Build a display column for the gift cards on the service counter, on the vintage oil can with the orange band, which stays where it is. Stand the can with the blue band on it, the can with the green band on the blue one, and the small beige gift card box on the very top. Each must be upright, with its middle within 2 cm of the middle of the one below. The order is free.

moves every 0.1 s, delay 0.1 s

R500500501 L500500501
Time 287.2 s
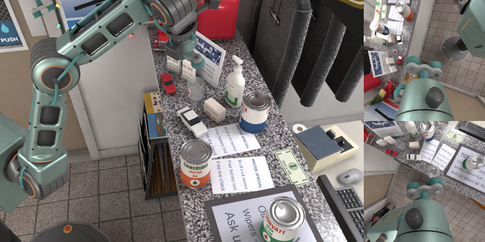C548 R505626409518593531578506438040e433616390 L397636476540586469408535481040e309620486

R504504504499499500500
R509509508498498499500e507502499
R516515514496497497500e511503497
R522520520494495495500e515506501
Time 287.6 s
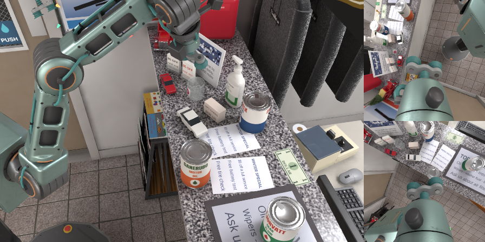C548 R509630413518594529580503440040e435617390 L397636476540586469409536481040e309620486

R528524525492494493500e519509507
R533527530490494492500e521512512
R535529532489493491500e521513515
R535528533489492491500e520515520
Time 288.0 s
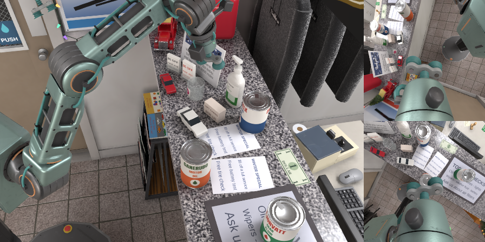C548 R522642425526595517585486448040e444622395 L398636476540586469408535481040e309620486

R535529533488491491500
R535530533488490491500
R534530533489488492500
R534532533489487493500
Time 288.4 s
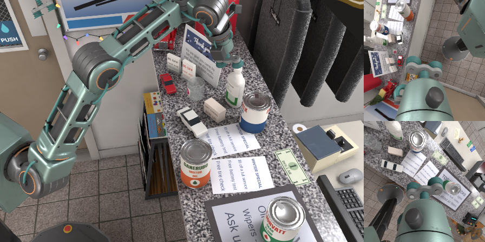C548 R537655439535593506589469466040e453632407 L397636476540586469409536481040e309620486

R532535531490485494500
R530537530491484496500
R526539527493483499500 L500500499
R521542524494482502500
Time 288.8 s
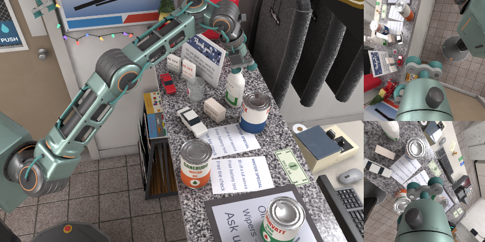C548 R550671452539592502592461492040e462645417 L397636476540586469409536481040e309620486

R517544521495482504500
R513546518497482507500
R509547515498482508500
R507549513499483509500
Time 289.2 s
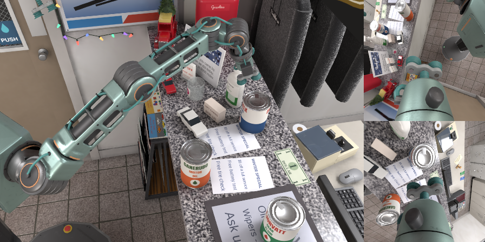C548 R555691459529595505594470518040e470658420 L398636476540586469409536481040e309620486

R504546511499485509500
R503541508499487508500
R503533506500490506500
R503524505500493503500
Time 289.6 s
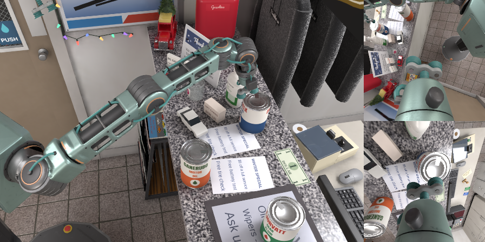C548 R557709463517598508591482536040e476671421 L398636476540586469408535481040e309620486

R502513503500496501500
R500505501
hold
hold
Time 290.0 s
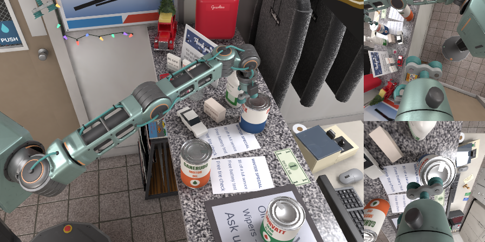C548 R557713464515598509590482540040e477674421 L398636476540586469408535481040e309620486

R500500499500500500460
R499506498
R498512498
R498515498
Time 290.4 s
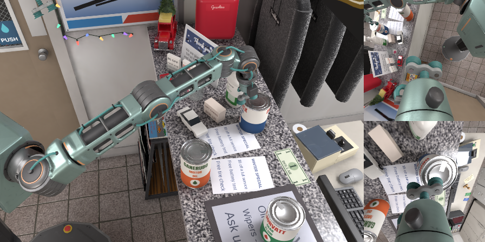C548 R557715463515598509590483540040e477672421 L398636476540586469408535481040e309620486

R499514499
R499512500
R500509500
R500506500
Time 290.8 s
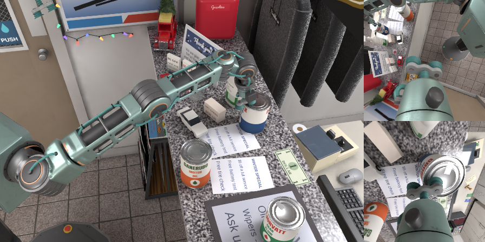C548 R557721463515598509590482540000e477671420 L398636476540586469408535481040e309620486

R500504500
hold
hold
hold
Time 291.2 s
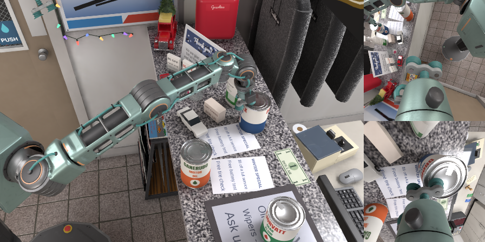C548 R557721463515598509590482540000e477671420 L397636476540586469409536481040e309620486

R500503500
hold
hold
R501502500
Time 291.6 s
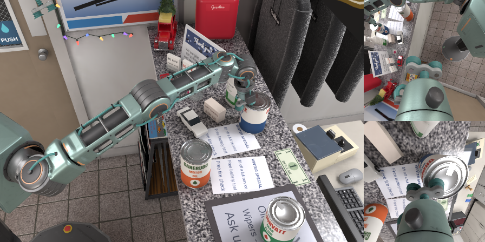C548 R557722463515598509590482540000e477671420 L397636476540586469409536481040e309620486

hold
hold
R500503500
R500504500
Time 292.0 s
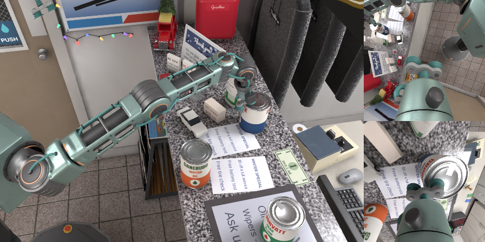C548 R557722463515598509590482540000e477671420 L397636476540586469409536481040e309620486

hold
hold
hold
R501504500
R501505500
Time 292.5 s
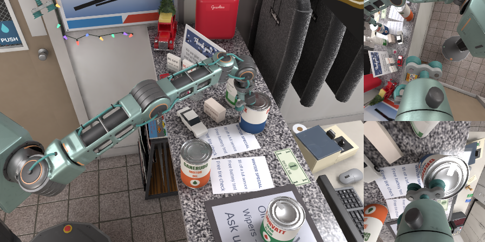C548 R557722463516598509590482540000e477671420 L397636476540586469409536481040e309620486

hold
hold
hold
R501503500498501504500
R501502500496501507500
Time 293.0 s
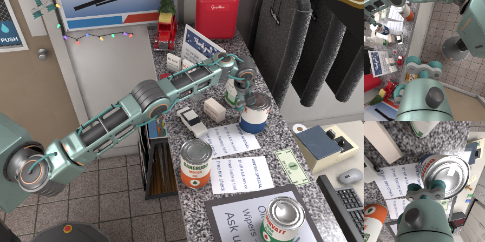C548 R557722463514599508591484539000e478674421 L397636476540586469409536481040e309620486

R501503500497500505500
hold
hold
hold
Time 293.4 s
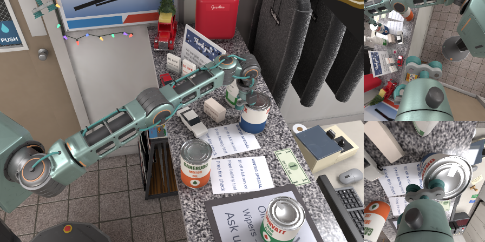C548 R557723463510599505591489540000e479681422 L397636476540586469408535481040e309620486

R497501499499500503500
R496501498498500504500
R498502498498500503500
hold
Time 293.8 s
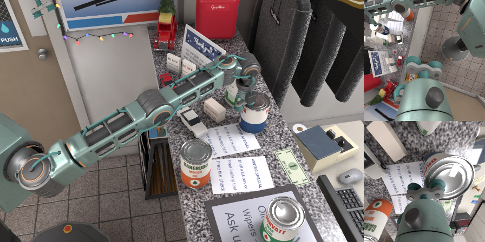C548 R555722462506600504592493540000e479682422 L397636476540586469408535481040e309620486

hold
hold
hold
hold
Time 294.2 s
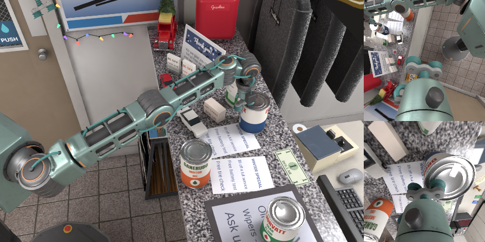C548 R555722462506600503592493540000e480683422 L397636476540586469409536481040e309620486

R498502498499500501500
R496501497498500503500
R496500498
R498500498
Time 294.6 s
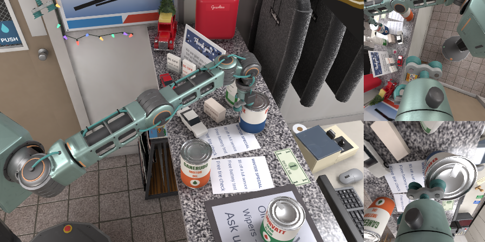C548 R554722461503600502592496540000e479682422 L397636476540586469409536481040e309620486

hold
hold
hold
R505501503502500496500
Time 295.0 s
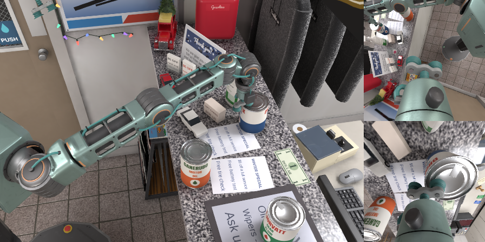C548 R554722461504600502592496540000e479681422 L397636476540586469409535481040e309620486

R510500506504500494500
R509499505503500495500
R505501502501500497500
R501501500
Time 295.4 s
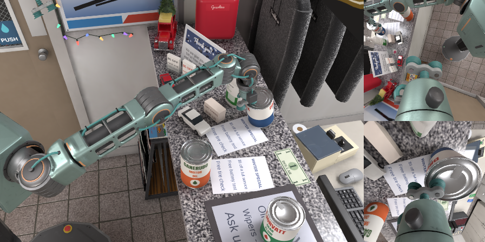C548 R559722464514599507591484539000e479679422 L397636476540586469408535481040e309620486

R498500499
hold
hold
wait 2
R496501498
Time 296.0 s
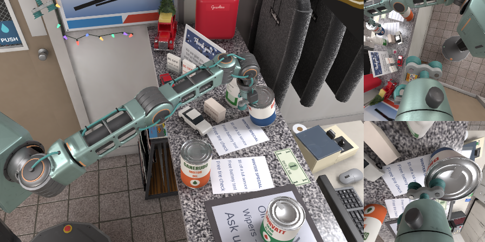C548 R559722464515599508591483539000e479680422 L397636476540586469408535481040e309620486

R496502498
R497503498
R497504498
hold
R496503498
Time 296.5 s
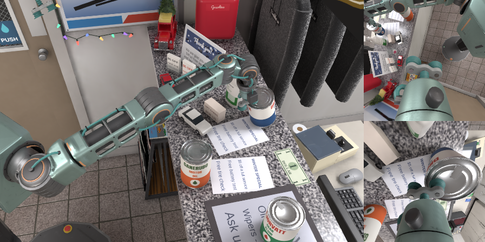C548 R559723464515599507591483539000e479680422 L397636476540586469408535481040e309620486

R496503498
R496504498
R500500500500500500500
hold
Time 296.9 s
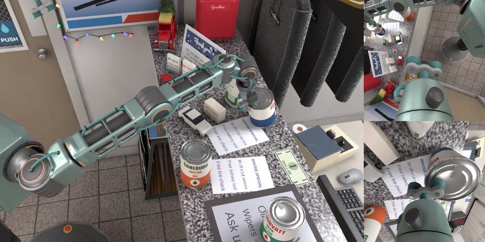C548 R559723464516598508590482539000e478679422 L397636476540586469409536481040e309620486

hold
hold
hold
hold
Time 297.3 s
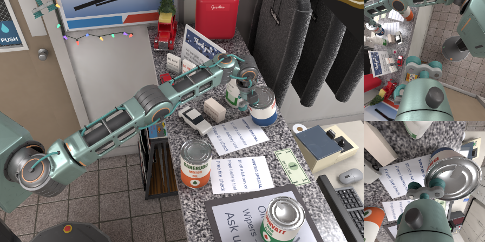C548 R560723465518598509590480538000e478678422 L398636476540586469408535481040e309620486

R495502495
R491503491
R487502487
R483501484
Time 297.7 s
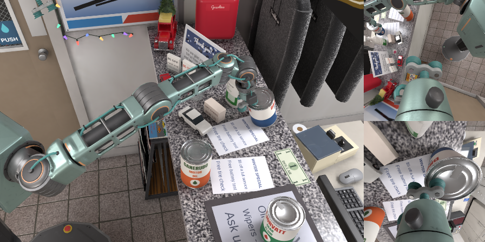C548 R558723463519598509590479539000e477669418 L398636476540586469408535481040e309620486

R484501484
R487501487
R492502492
hold
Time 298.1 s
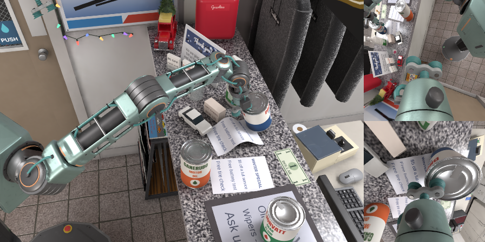C548 R552723457519598509590479538000e476659411 L397636476540586469409536481040e309620486

hold
hold
R498496498497497504500
R497489495497494504500
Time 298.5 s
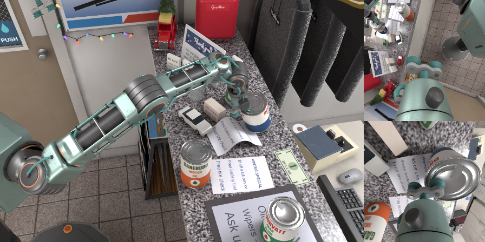C548 R552723457518598509590480539000e476659411 L397636476540586469409536481040e309620486

R497482493496490503500
R496478491495488504500
R497472489494485505500
R499471487493483504500
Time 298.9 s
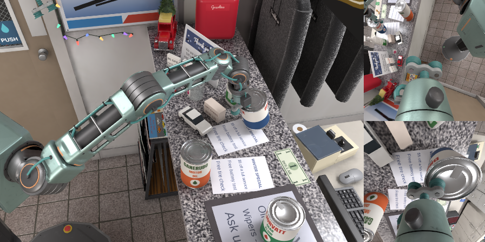C548 R551715454516598508583483553000e473655411 L397636476540586469408535481040e309620486

R500470486493483503500
R499472484493483504500
R499472483493483504500
R498473483493482503500
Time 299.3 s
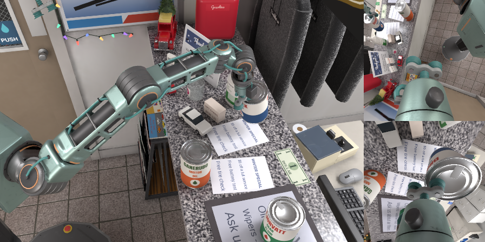C548 R551702448512599504566489574000e471651410 L397636476540586469408535481040e309620486

R497475482493482503500
R496477480492483503500
R494478479492483502500
R492479478492483502500
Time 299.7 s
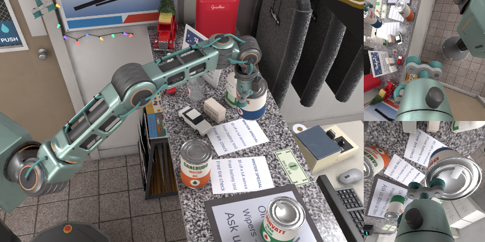C548 R550691441510599501544495590000e468645407 L397636476540586469408535481040e309620486

R489481476492483502500
R487483475492482502500
R484485473493482502500
R482487471492483502500
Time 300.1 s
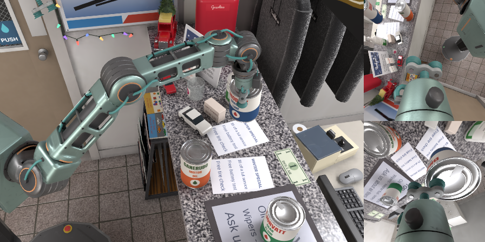C548 R545683431509600497518502598000e461635401 L398636476540586469408535481040e309620486

R479489470492483501500
R476490469492483501500
R473493467492483501500
R470495464492482501500
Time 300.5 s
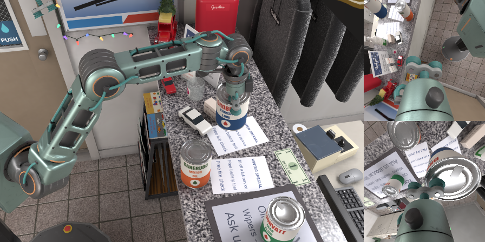C548 R536678417509599493492508599000e449625395 L398636476540586469408535481040e309620486

R469498464492483501500
R468501465492484500500
R471504471492486500500
R476505477493488500500e472491503
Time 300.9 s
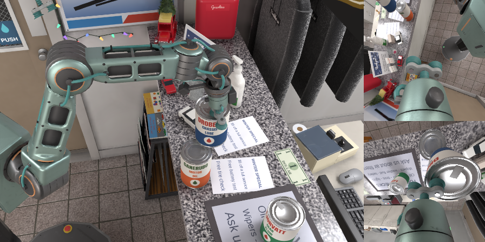C548 R522678402510599489467514593000e434617392 L397636476540586469408535481040e309620486

R485506485494491499500e481495504
R492506492495494499500e487498508
R497504496496497499500e493500510
Re495500509
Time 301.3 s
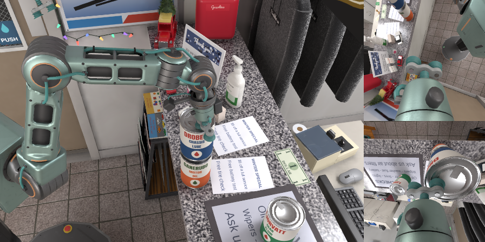C548 R516680396511599487455516588000e429615391 L397636476540586469408535481040e309620486

R501500501496500498500
hold
R500499500496500497500
R500500500496500497500
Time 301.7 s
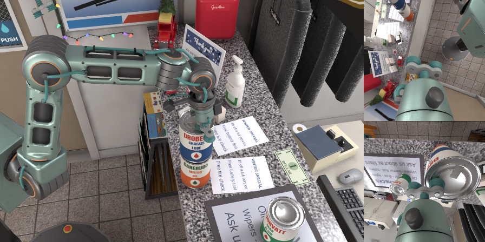C548 R516680396511598486455518588000e429615392 L397636476540586469408535481040e309620486

R500500500
R500501500
R502504501499500499500
R503508503500500500500
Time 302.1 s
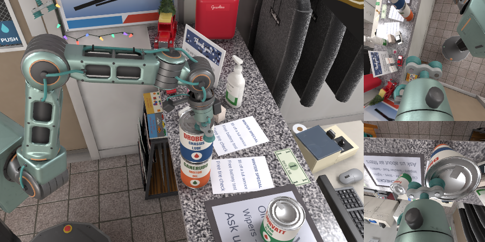C548 R516680396512598486455518587000e429615392 L397636476540586469409535481040e309620486

R502509502500500500500
R501507500
hold
hold
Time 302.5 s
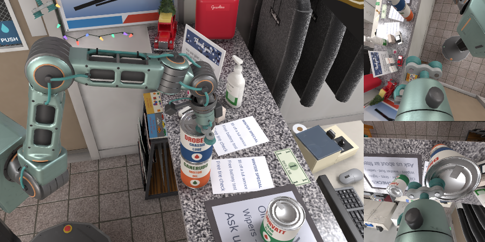C548 R517684397510599489455515588000e431616390 L398636476540586469408535481040e309620486

hold
hold
R501501500500500500530
hold
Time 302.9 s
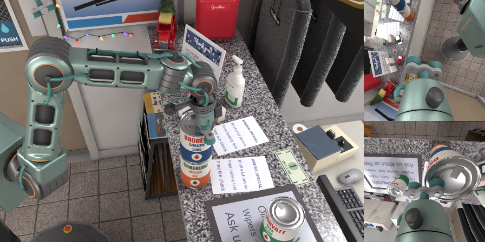C548 R517684397510599489455514588000e431616389 L397636476540586469409535481040e309620486

hold
hold
hold
R500496501
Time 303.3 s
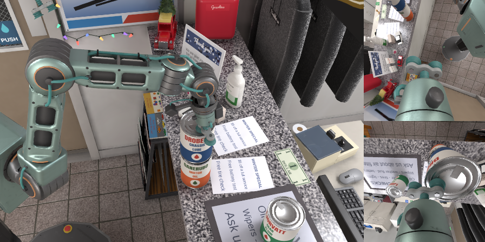C548 R517684397510599490455514588040e431616389 L398636476540586469408535481040e309620486

R501492499
R509490495499500499500
R518491490498500497500
R529495486497500496500
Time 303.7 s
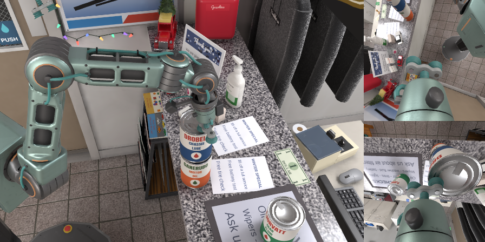C548 R519680396512599488455516588040e433616390 L397636476540586469409536481040e309620486

R537498482496500494500
R544502478496501494500
R546506475496501494500
R546511472497501494500
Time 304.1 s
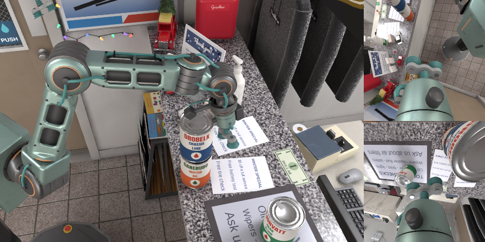C548 R536680388519597483457524587040e446622392 L397636476540586469409536481040e309620486

R546514471498501494500
R543519471500502497500
R539524471502504499500
R536530470504505502500
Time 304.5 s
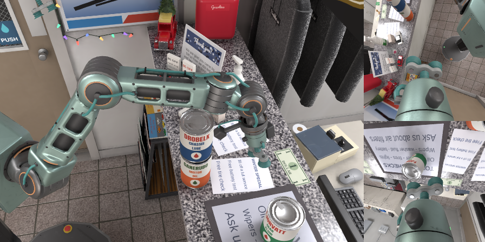C548 R555687375523595481461527588040e463632386 L397636476540586469409536481040e309620486

R531534472507506506500
R525535475510507509500
R519532479512507510500
R513527483511506510500
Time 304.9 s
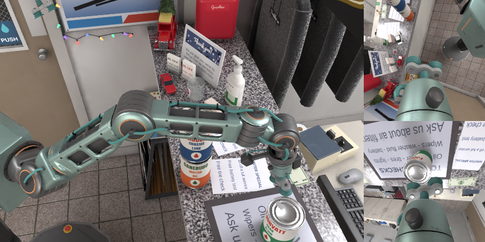C548 R567701364511599490468513594040e480651372 L398636476540586469409536481040e309620486

R509522487509505508500
R506518492506503506500
R505514495504502503500
R503507497502501501500
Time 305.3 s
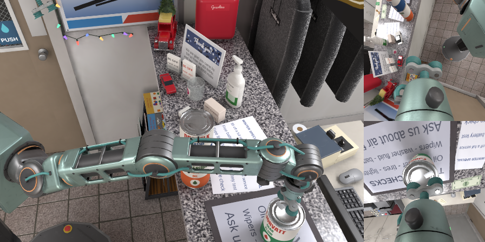C548 R571710358500600501473499596040e488668366 L398636476540586469408535481040e309620486

R500502499
R499500500500500500500
hold
hold
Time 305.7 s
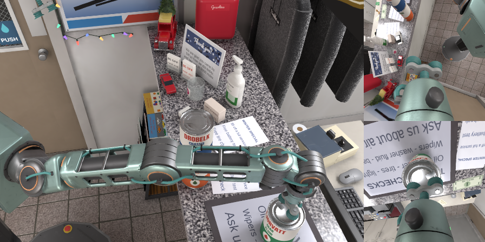C548 R572712358499600503474497597040e489669365 L398636476540586469408535481040e309620486

R500505499499500500460
R500510497498500499500
R499512497
R499512498499501500500
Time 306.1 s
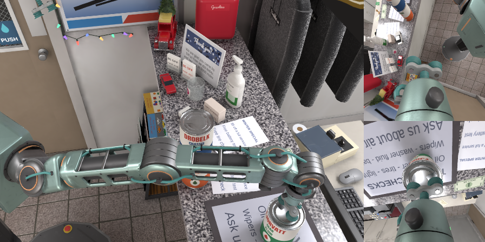C548 R572715357500600501474499597000e488667365 L398636476540586469408535481040e309620486

R499510499
R500508500
R500506501
R500506500
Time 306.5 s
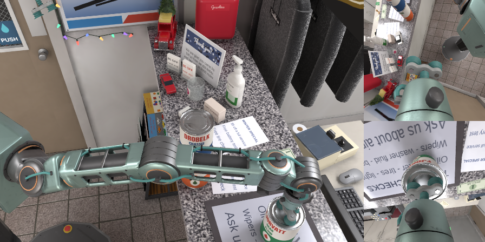C548 R571718357500600500475500597000e488668366 L397636476540586469409536481040e309620486

hold
hold
hold
hold
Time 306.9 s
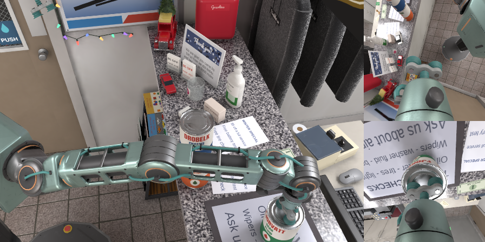C548 R571718357500600500475500597000e488668366 L397636476540586469409536481040e309620486

Re500502495
R501505499501500500500
R501504499e500503494
R498498501e498496496
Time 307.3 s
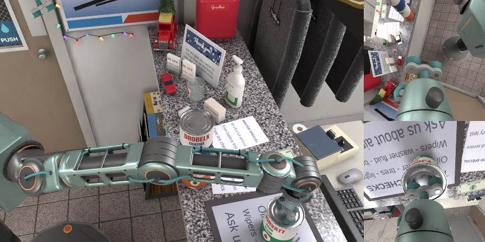C548 R571718357500600500474500597000e488669364 L397636476540586469409536481040e309620486

R494488504501502500500e494485499
R489475508500503500500e489474504
R485464511500504500500e486468507
R481456513500504500500
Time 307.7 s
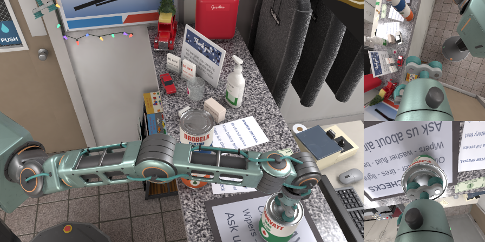C548 R568711359500600500477500597000e484659365 L398636476540586469408535481040e309620486

R480452513500504501500
R480450513500505501500
R481451513500505501500
R480451513500505500500
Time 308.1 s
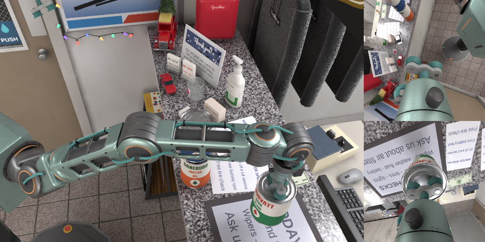C548 R560690365500600500484500599000e475645368 L397636476540586469408535481040e309620486

R479450514500506500500
R477451515500506501500
R476452517500506501500
R475455519500507500500
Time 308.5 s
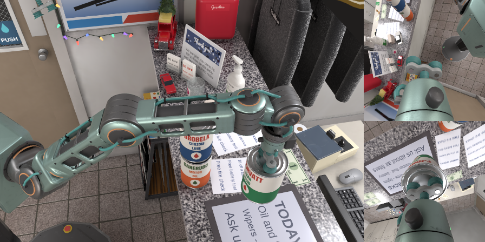C548 R550669372500600500493500600000e466635371 L397636476540586469408535481040e309620486

R473458521500507500500
R470461524500507501500
R468464527500508501500
R466471531500509501500
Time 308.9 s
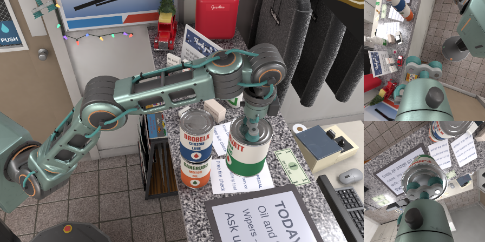C548 R538651382500600500504500600000e456626377 L397636476540586469408535481040e309620486

R464478534500509500500
R463486537500508500500
R463493537501508500500
R468500533501507501500
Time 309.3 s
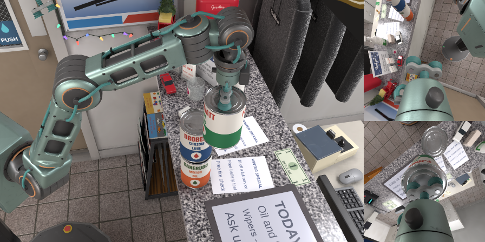C548 R522643397501600500517500599000e440618383 L397636476540586469408535481040e309620486

R474506528500506501500
R483509521500505500500
R490510513501504500500
R496507506
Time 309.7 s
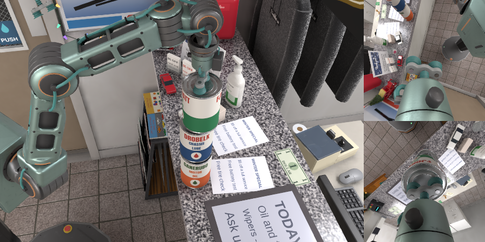C548 R511645408501600500525500597000e432615385 L397636476540586469409535481040e309620486

R499502501
hold
hold
hold
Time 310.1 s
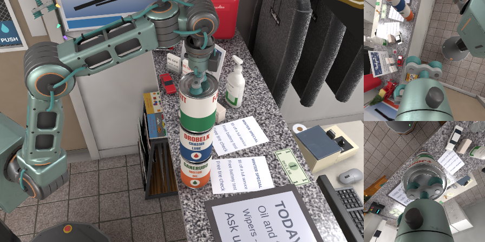C548 R511646409500600501526499596000e431615384 L397636476540586469408535481040e309620486

R500502501
R500505501499500501500
R500505501
R500505501
R500504501
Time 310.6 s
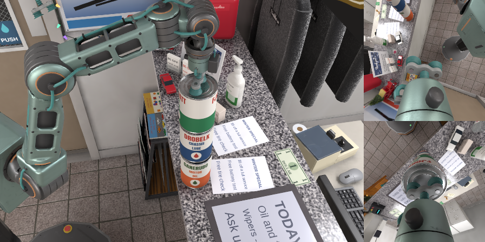C548 R510648409499600500526500596000e431615385 L397636476540586469409535481040e309620486

R500504500
R500504499
R500500500
hold
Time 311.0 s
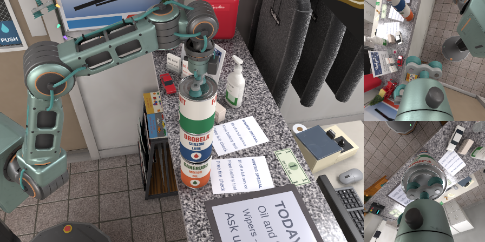C548 R510649410500600500526500596000e431615385 L397636476540586469409536481040e309620486

hold
hold
hold
hold
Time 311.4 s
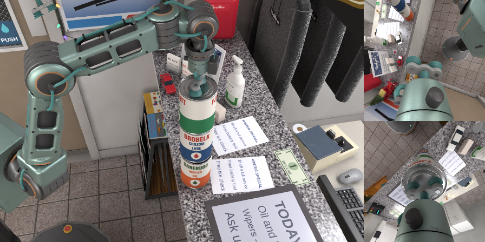C548 R510649410499600500526500596000e431615385 L397636476540586469408535481040e309620486

R500500499500500500530
hold
hold
hold
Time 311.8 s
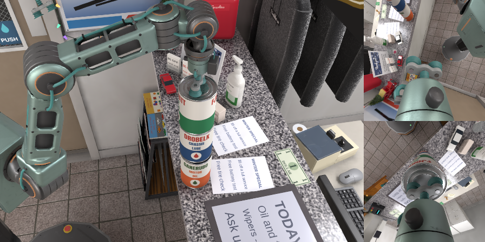C548 R510649410499600500526500596040e431615385 L397636476540586469409536481040e309620486

hold
R501498501500498498500
R503495503499496497500
R506492507497493495500
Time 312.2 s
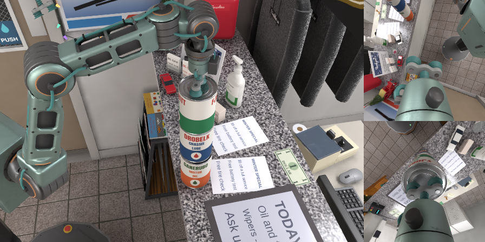C548 R511649410501600500525500597040e431615385 L398636476540586469408535481040e309620486

R510492511496490493500
R514492516496487491500
R516493519496486490500
R517494520496485490500
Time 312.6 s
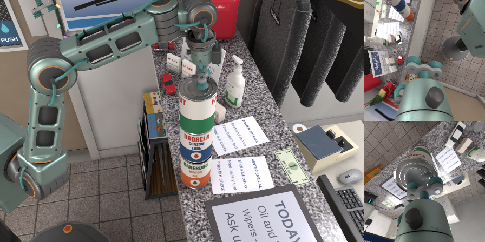C548 R516645415512599495509504600040e432616392 L398636476540586469409535481040e309620486

R517496521495485490500
R516498521495485489500
R515500522496485489500
R514501522496484489500
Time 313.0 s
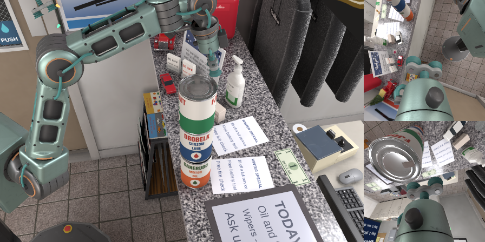C548 R523644424529596493487511599040e433618399 L398636476540586469408535481040e309620486

R514503521495484489500
R514505520495485489500
R513506520495485489500
R512508521495485489500
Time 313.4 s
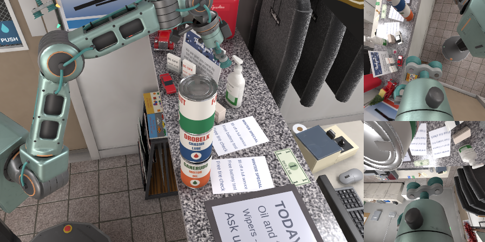C548 R529646434545589495467522592040e431620405 L397636476540586469408535481040e309620486

R510509521495485489500
R509512520495484490500
R508513519495484490500
R508515519495485490500
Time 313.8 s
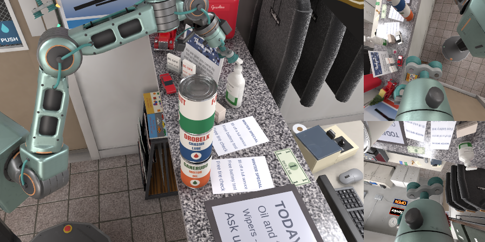C548 R534651443558581501451535580040e428621410 L397636476540586469408535481040e309620486

R507516519495485490500
R505519518494485490500
R504520517494485489500
R503522517494484489500
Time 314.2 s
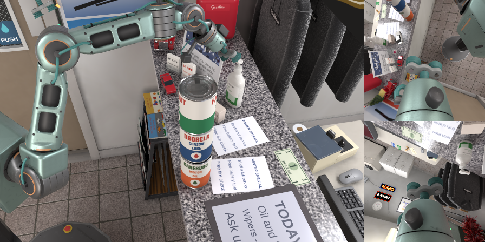C548 R536658451569572509441549564040e425623417 L398636476540586469408535481040e309620486

R501524516494485490500
R500527516494485490500
R499529516494485490500
R498532515493485491500
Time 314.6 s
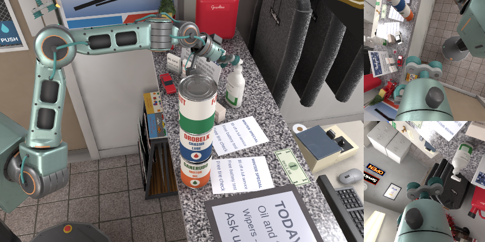C548 R537669458576562520437563544040e422626423 L397636476540586469408535481040e309620486

R497534514493485491500
R495537513493485490500
R493539512493485490500e503508510
R492542511493485490500e508506506
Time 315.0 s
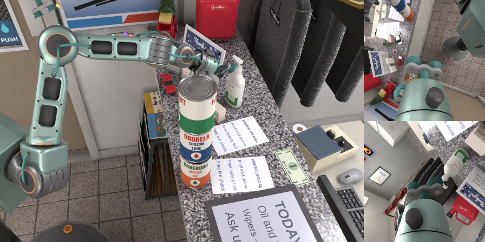C548 R535685464578554531439576523040e422631429 L398636476540586469408535481040e309620486

R491544510493485490500e512507504
R490548508492485491500e515510506
R489550507492486491500e519511506
R488551507492486490500e519516511
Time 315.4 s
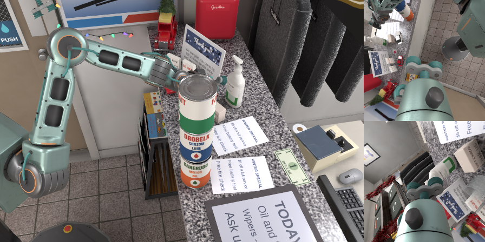C548 R531705468577547543448585500040e428635432 L397636476540586469408535481040e309620486

R487552506492486490500e517523517
R489546505492488492500
R493536504494490493500
R496524503495491495500
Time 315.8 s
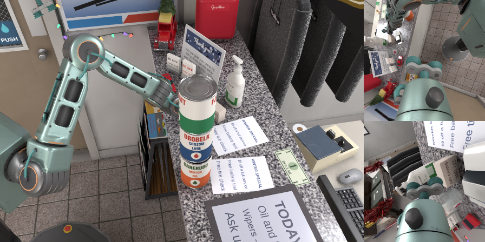C548 R526726470574543552461590481040e435645439 L398636476540586469408535481040e309620486

R499514502497494496500
R500506501499497498500
R500502500499498499500
hold
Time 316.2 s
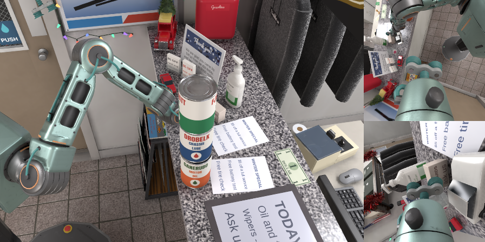C548 R526731471571541557468591475040e437648440 L398636476540586469408535481040e309620486

R500499501500500500500
hold
R500500500500500500460
R502504501
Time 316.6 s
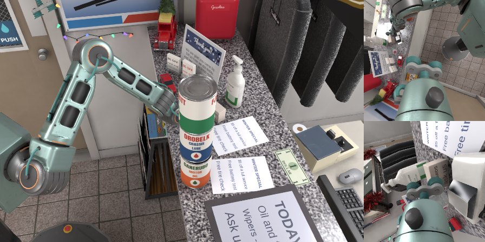C548 R526731471571541557468591474040e437648440 L397636476540586469408535481040e309620486

R506509503
R508512504
R508512504
R508513505
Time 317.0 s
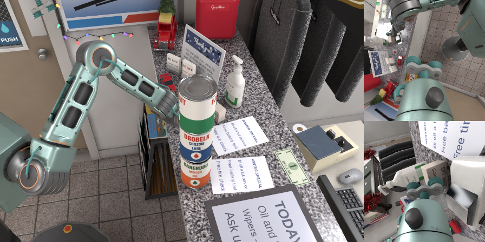C548 R528735473571541557468591474000e441652441 L398636476540586469409535481040e309620486

R507512505
R505508504
R504503503
R504499503
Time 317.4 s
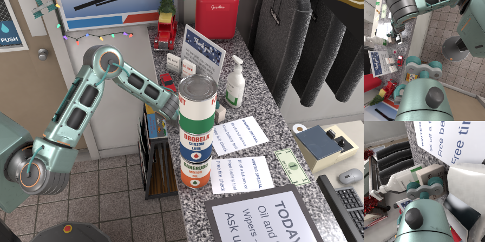C548 R531739475571541557468591474000e444655442 L398636476540586469408535481040e309620486

R504496504
R505495504
R505496503
R505496504
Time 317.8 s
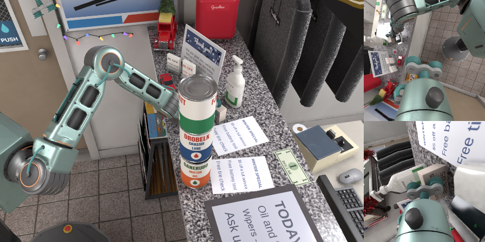C548 R533738476571541557468591474000e444655442 L397636476540586469409535481040e309620486

R505496504
R505497504
R505498504
R504498503
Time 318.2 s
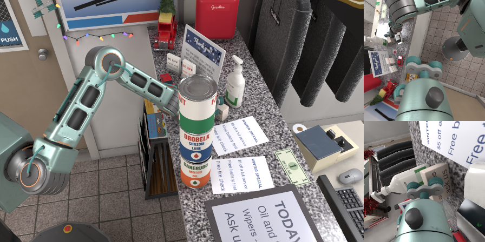C548 R535737478571541557468591474000e445655442 L398636476540586469408535481040e309620486

hold
hold
R501499500
R501499501
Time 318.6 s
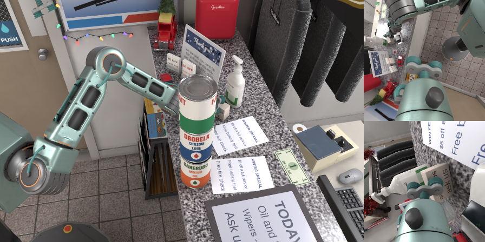C548 R536736479571541557468591474000e445656442 L398636476540586469408535481040e309620486

R501499501
hold
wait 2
R501499501
hold
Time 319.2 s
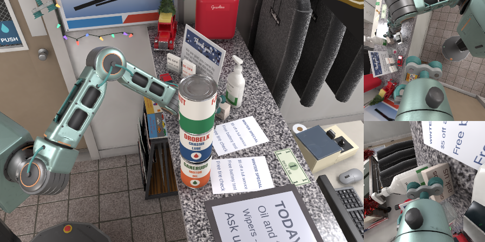C548 R536736479571541557468591474000e445656442 L398636476540586469408535481040e309620486

R501499501
hold
hold
hold
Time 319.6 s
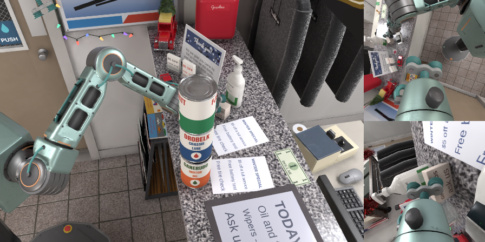C548 R537736479571541557468591474000e445656442 L398636476540586469408535481040e309620486

R498500497503498497500
R497501494506496495500
R497503495508494492500
R499504496509492490500
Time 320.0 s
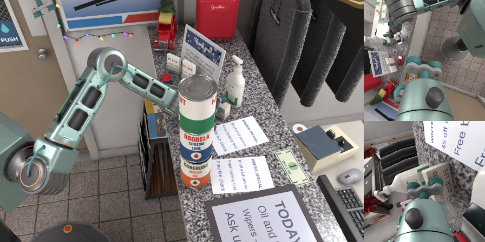C548 R536736478571534562474594478000e447658441 L397636476540586469409535481040e309620486

R500505498510491489500
R502504499510492490500
R502504500508494492500
R502503501505495494500
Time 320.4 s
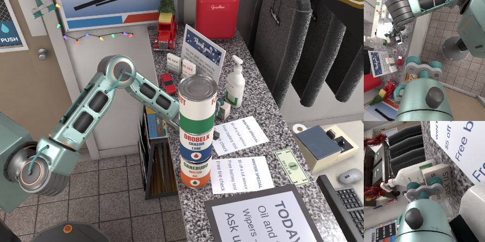C548 R536738477566514573490599490000e453667443 L398636476540586469408535481040e309620486

R502501503503497497500
R502500503
R502500503
R502501502
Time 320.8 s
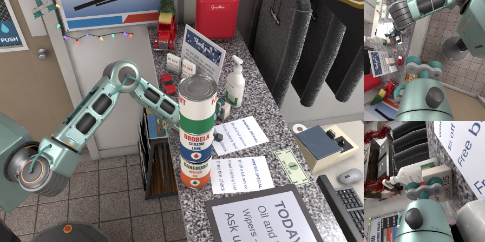C548 R537738478564510576493600493000e454670444 L397636476540586469409536481040e309620486

hold
hold
hold
hold
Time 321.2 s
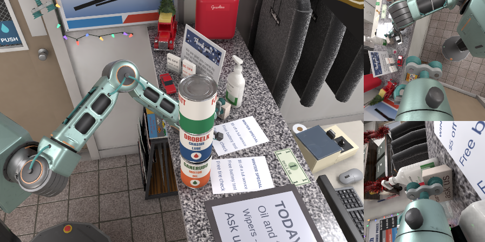C548 R537738478564511576493599491000e454670444 L397636476540586469409536481040e309620486

R497493502
R493483503502501498500
R490471505e489476496
R486464506503501497500e484471495
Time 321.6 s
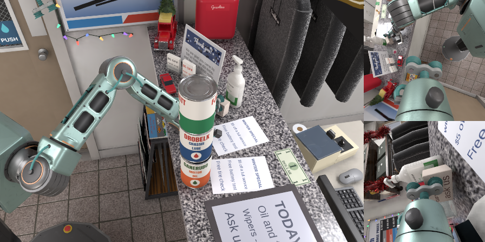C548 R535732480565512575492599491000e450663444 L398636476540586469408535481040e309620486

R484455508e478467494
R485449509e474465492
R488447508e473466490
R490447506
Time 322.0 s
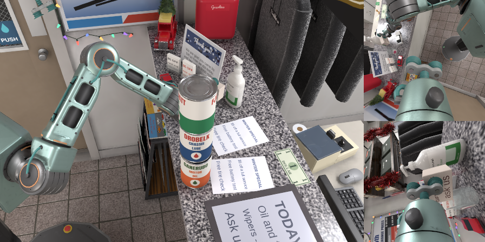C548 R529711483565511575493599492000e438648440 L397636476540586469408535481040e309620486

R492445505503501498500e478467481
R494446503e483466474
R496444501503501497500e483471476
R498444499e481478482
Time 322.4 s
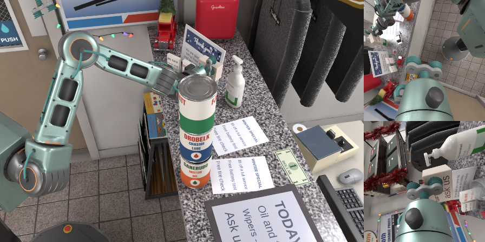C548 R526687485566510574493600493000e429634431 L397636476540586469408535481040e309620486

R501445496503501497500
R502446494
R505447489503501498500
R506447485504502498500
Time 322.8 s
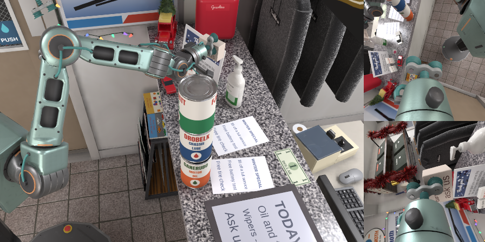C548 R527663482567509573494600493000e422627423 L397636476540586469408535481040e309620486

R507449479
R507451475503502497500
R507455469502502497500e495489483
R506459465502503497500e495490482
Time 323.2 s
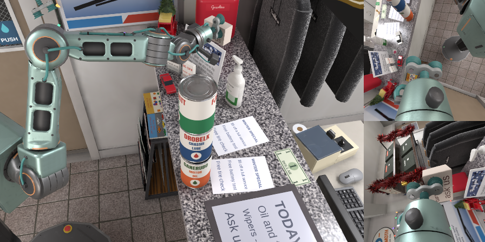C548 R530642471570508571494600494000e420621414 L397636476540586469408535481040e309620486

R504464459503503498500e495489476
R501470455503503498500
R497476450503503497500
R494482448503503497500e488493486
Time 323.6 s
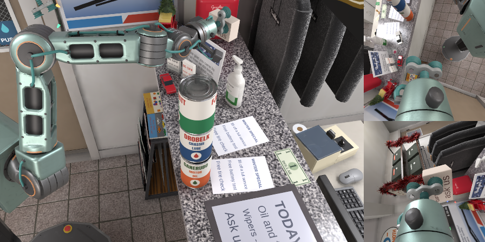C548 R530629452573507568495600495000e416616403 L398636476540586469408535481040e309620486

R490487447503503498500e488498500
R487492450502503498500e489501507
R483496450502503497500e491502507
R481500451502503497500e493502507
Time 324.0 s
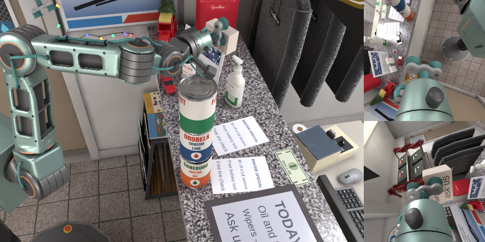C548 R524625429576506565495600496000e411616404 L397636476540586469408535481040e309620486

R478503452503503498500e493500501
R476505454503502498500e489496490
R477507460502502497500
R480508468502502497500
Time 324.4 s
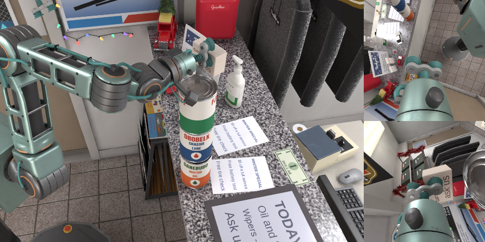C548 R514626409579505562495600497000e407614401 L398636476540586469408535481040e309620486

R485509478
R490508487502501498500
R496505495
R500502499
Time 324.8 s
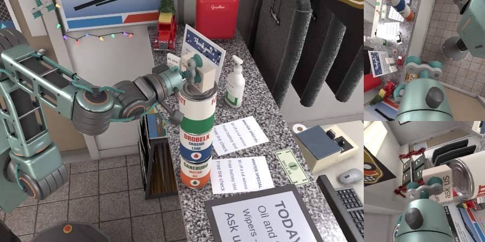C548 R509629402580505560495600498000e403613397 L397636476540586469408535481040e309620486

hold
hold
hold
R500502500502500497500
R501504500502500496500
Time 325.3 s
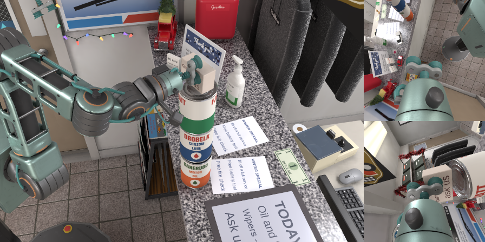C548 R509630402580505560496600497000e404613397 L397636476540586469409536481040e309620486

R501505500
R501506500503500496500
R501506500
R501505500503500496500
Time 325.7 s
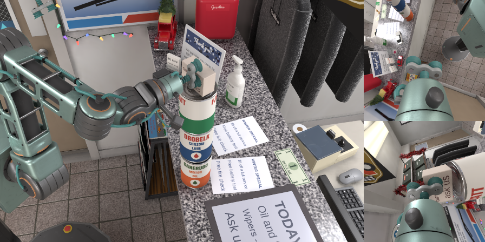C548 R510633402580503560498600499000e405613396 L397636476540586469408535481040e309620486

R500504500
R500504500
R500503500
R500500500
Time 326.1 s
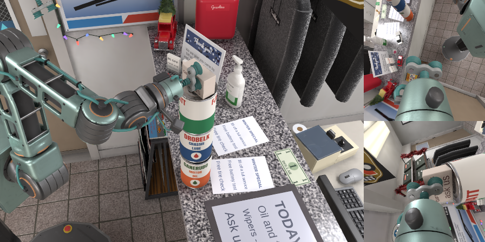C548 R510634402580501560499600499000e405613396 L397636476540586469409536481040e309620486

hold
hold
R501500501
hold
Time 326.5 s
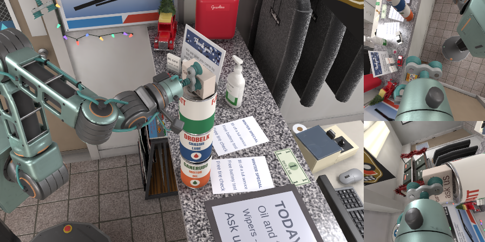C548 R510634402580502560499600499000e405613396 L397636476540586469408535481040e309620486

hold
R501500500500500500530
hold
hold
R500500500
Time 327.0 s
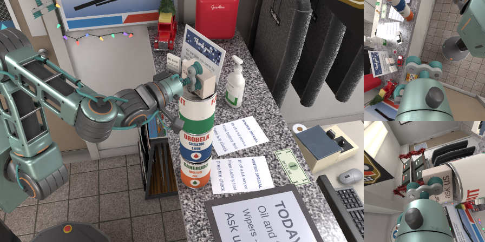C548 R510634402580504560497600498040e405613396 L397636476540586469409536481040e309620486

hold
R499499494500501499500
R498497487499502500500
R504495480499504500500
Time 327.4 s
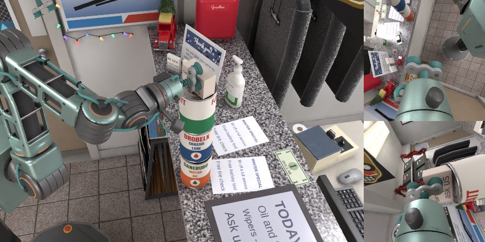C548 R510634401580502560499600498040e405613395 L398636476540586469408535481040e309620486

R512493475498506500500
R519493473497509500500e516502508
R521492476497510500500e520505519
R519493482497508500500
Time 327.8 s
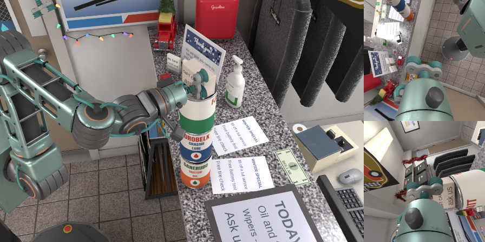C548 R515631390586504551498600495040e411613397 L397636476540586469409536481040e309620486

R513495485498506499500
R506497490
R501498495
hold
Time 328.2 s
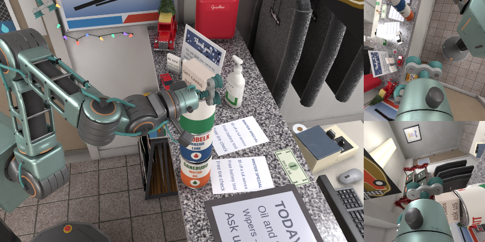C548 R520629385589505545498600493040e413614396 L398636476540586469408535481040e309620486

hold
hold
R500500501
R502499495500501500500
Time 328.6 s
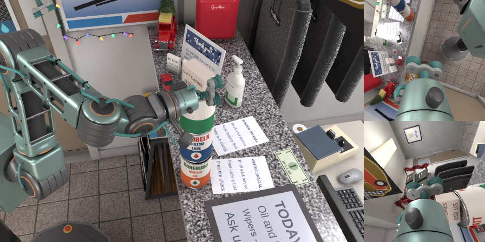C548 R520629385589505545499600493040e413614397 L398636476540586469408535481040e309620486

R508496484500502500500
R513494475500503500500e515499489
R516493471500504500500e523502493
R514495476e520502494
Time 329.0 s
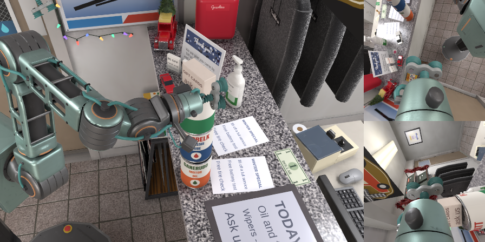C548 R524627377591505542498600493040e419614393 L397636476540586469409536481040e309620486

R508498488
R501499497500501500500
R498498501
hold
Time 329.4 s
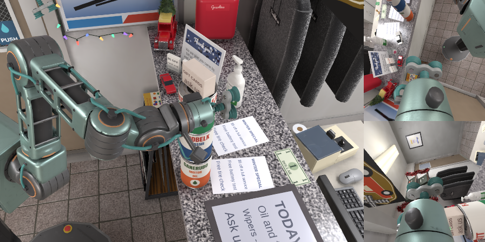C548 R527626372592505540498600493040e422614392 L398636476540586469408535481040e309620486

hold
hold
hold
hold
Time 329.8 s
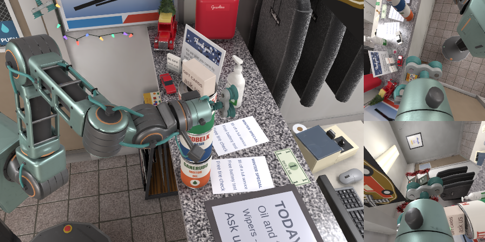C548 R527626373592505540498600493040e422614392 L398636476540586469408535481040e309620486

hold
hold
hold
hold
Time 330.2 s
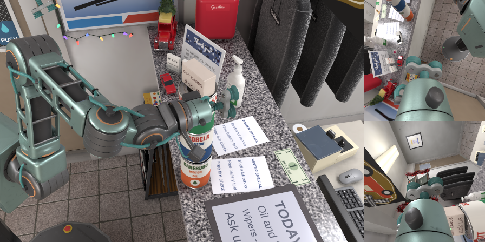C548 R527626373592505540498600492040e422614392 L397636476540586469409536481040e309620486

hold
hold
hold
hold
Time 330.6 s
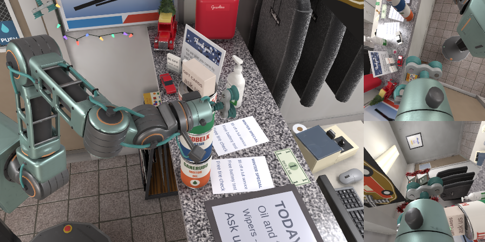C548 R527626373592505540498600492040e422614392 L398636476540586469408535481040e309620486

done
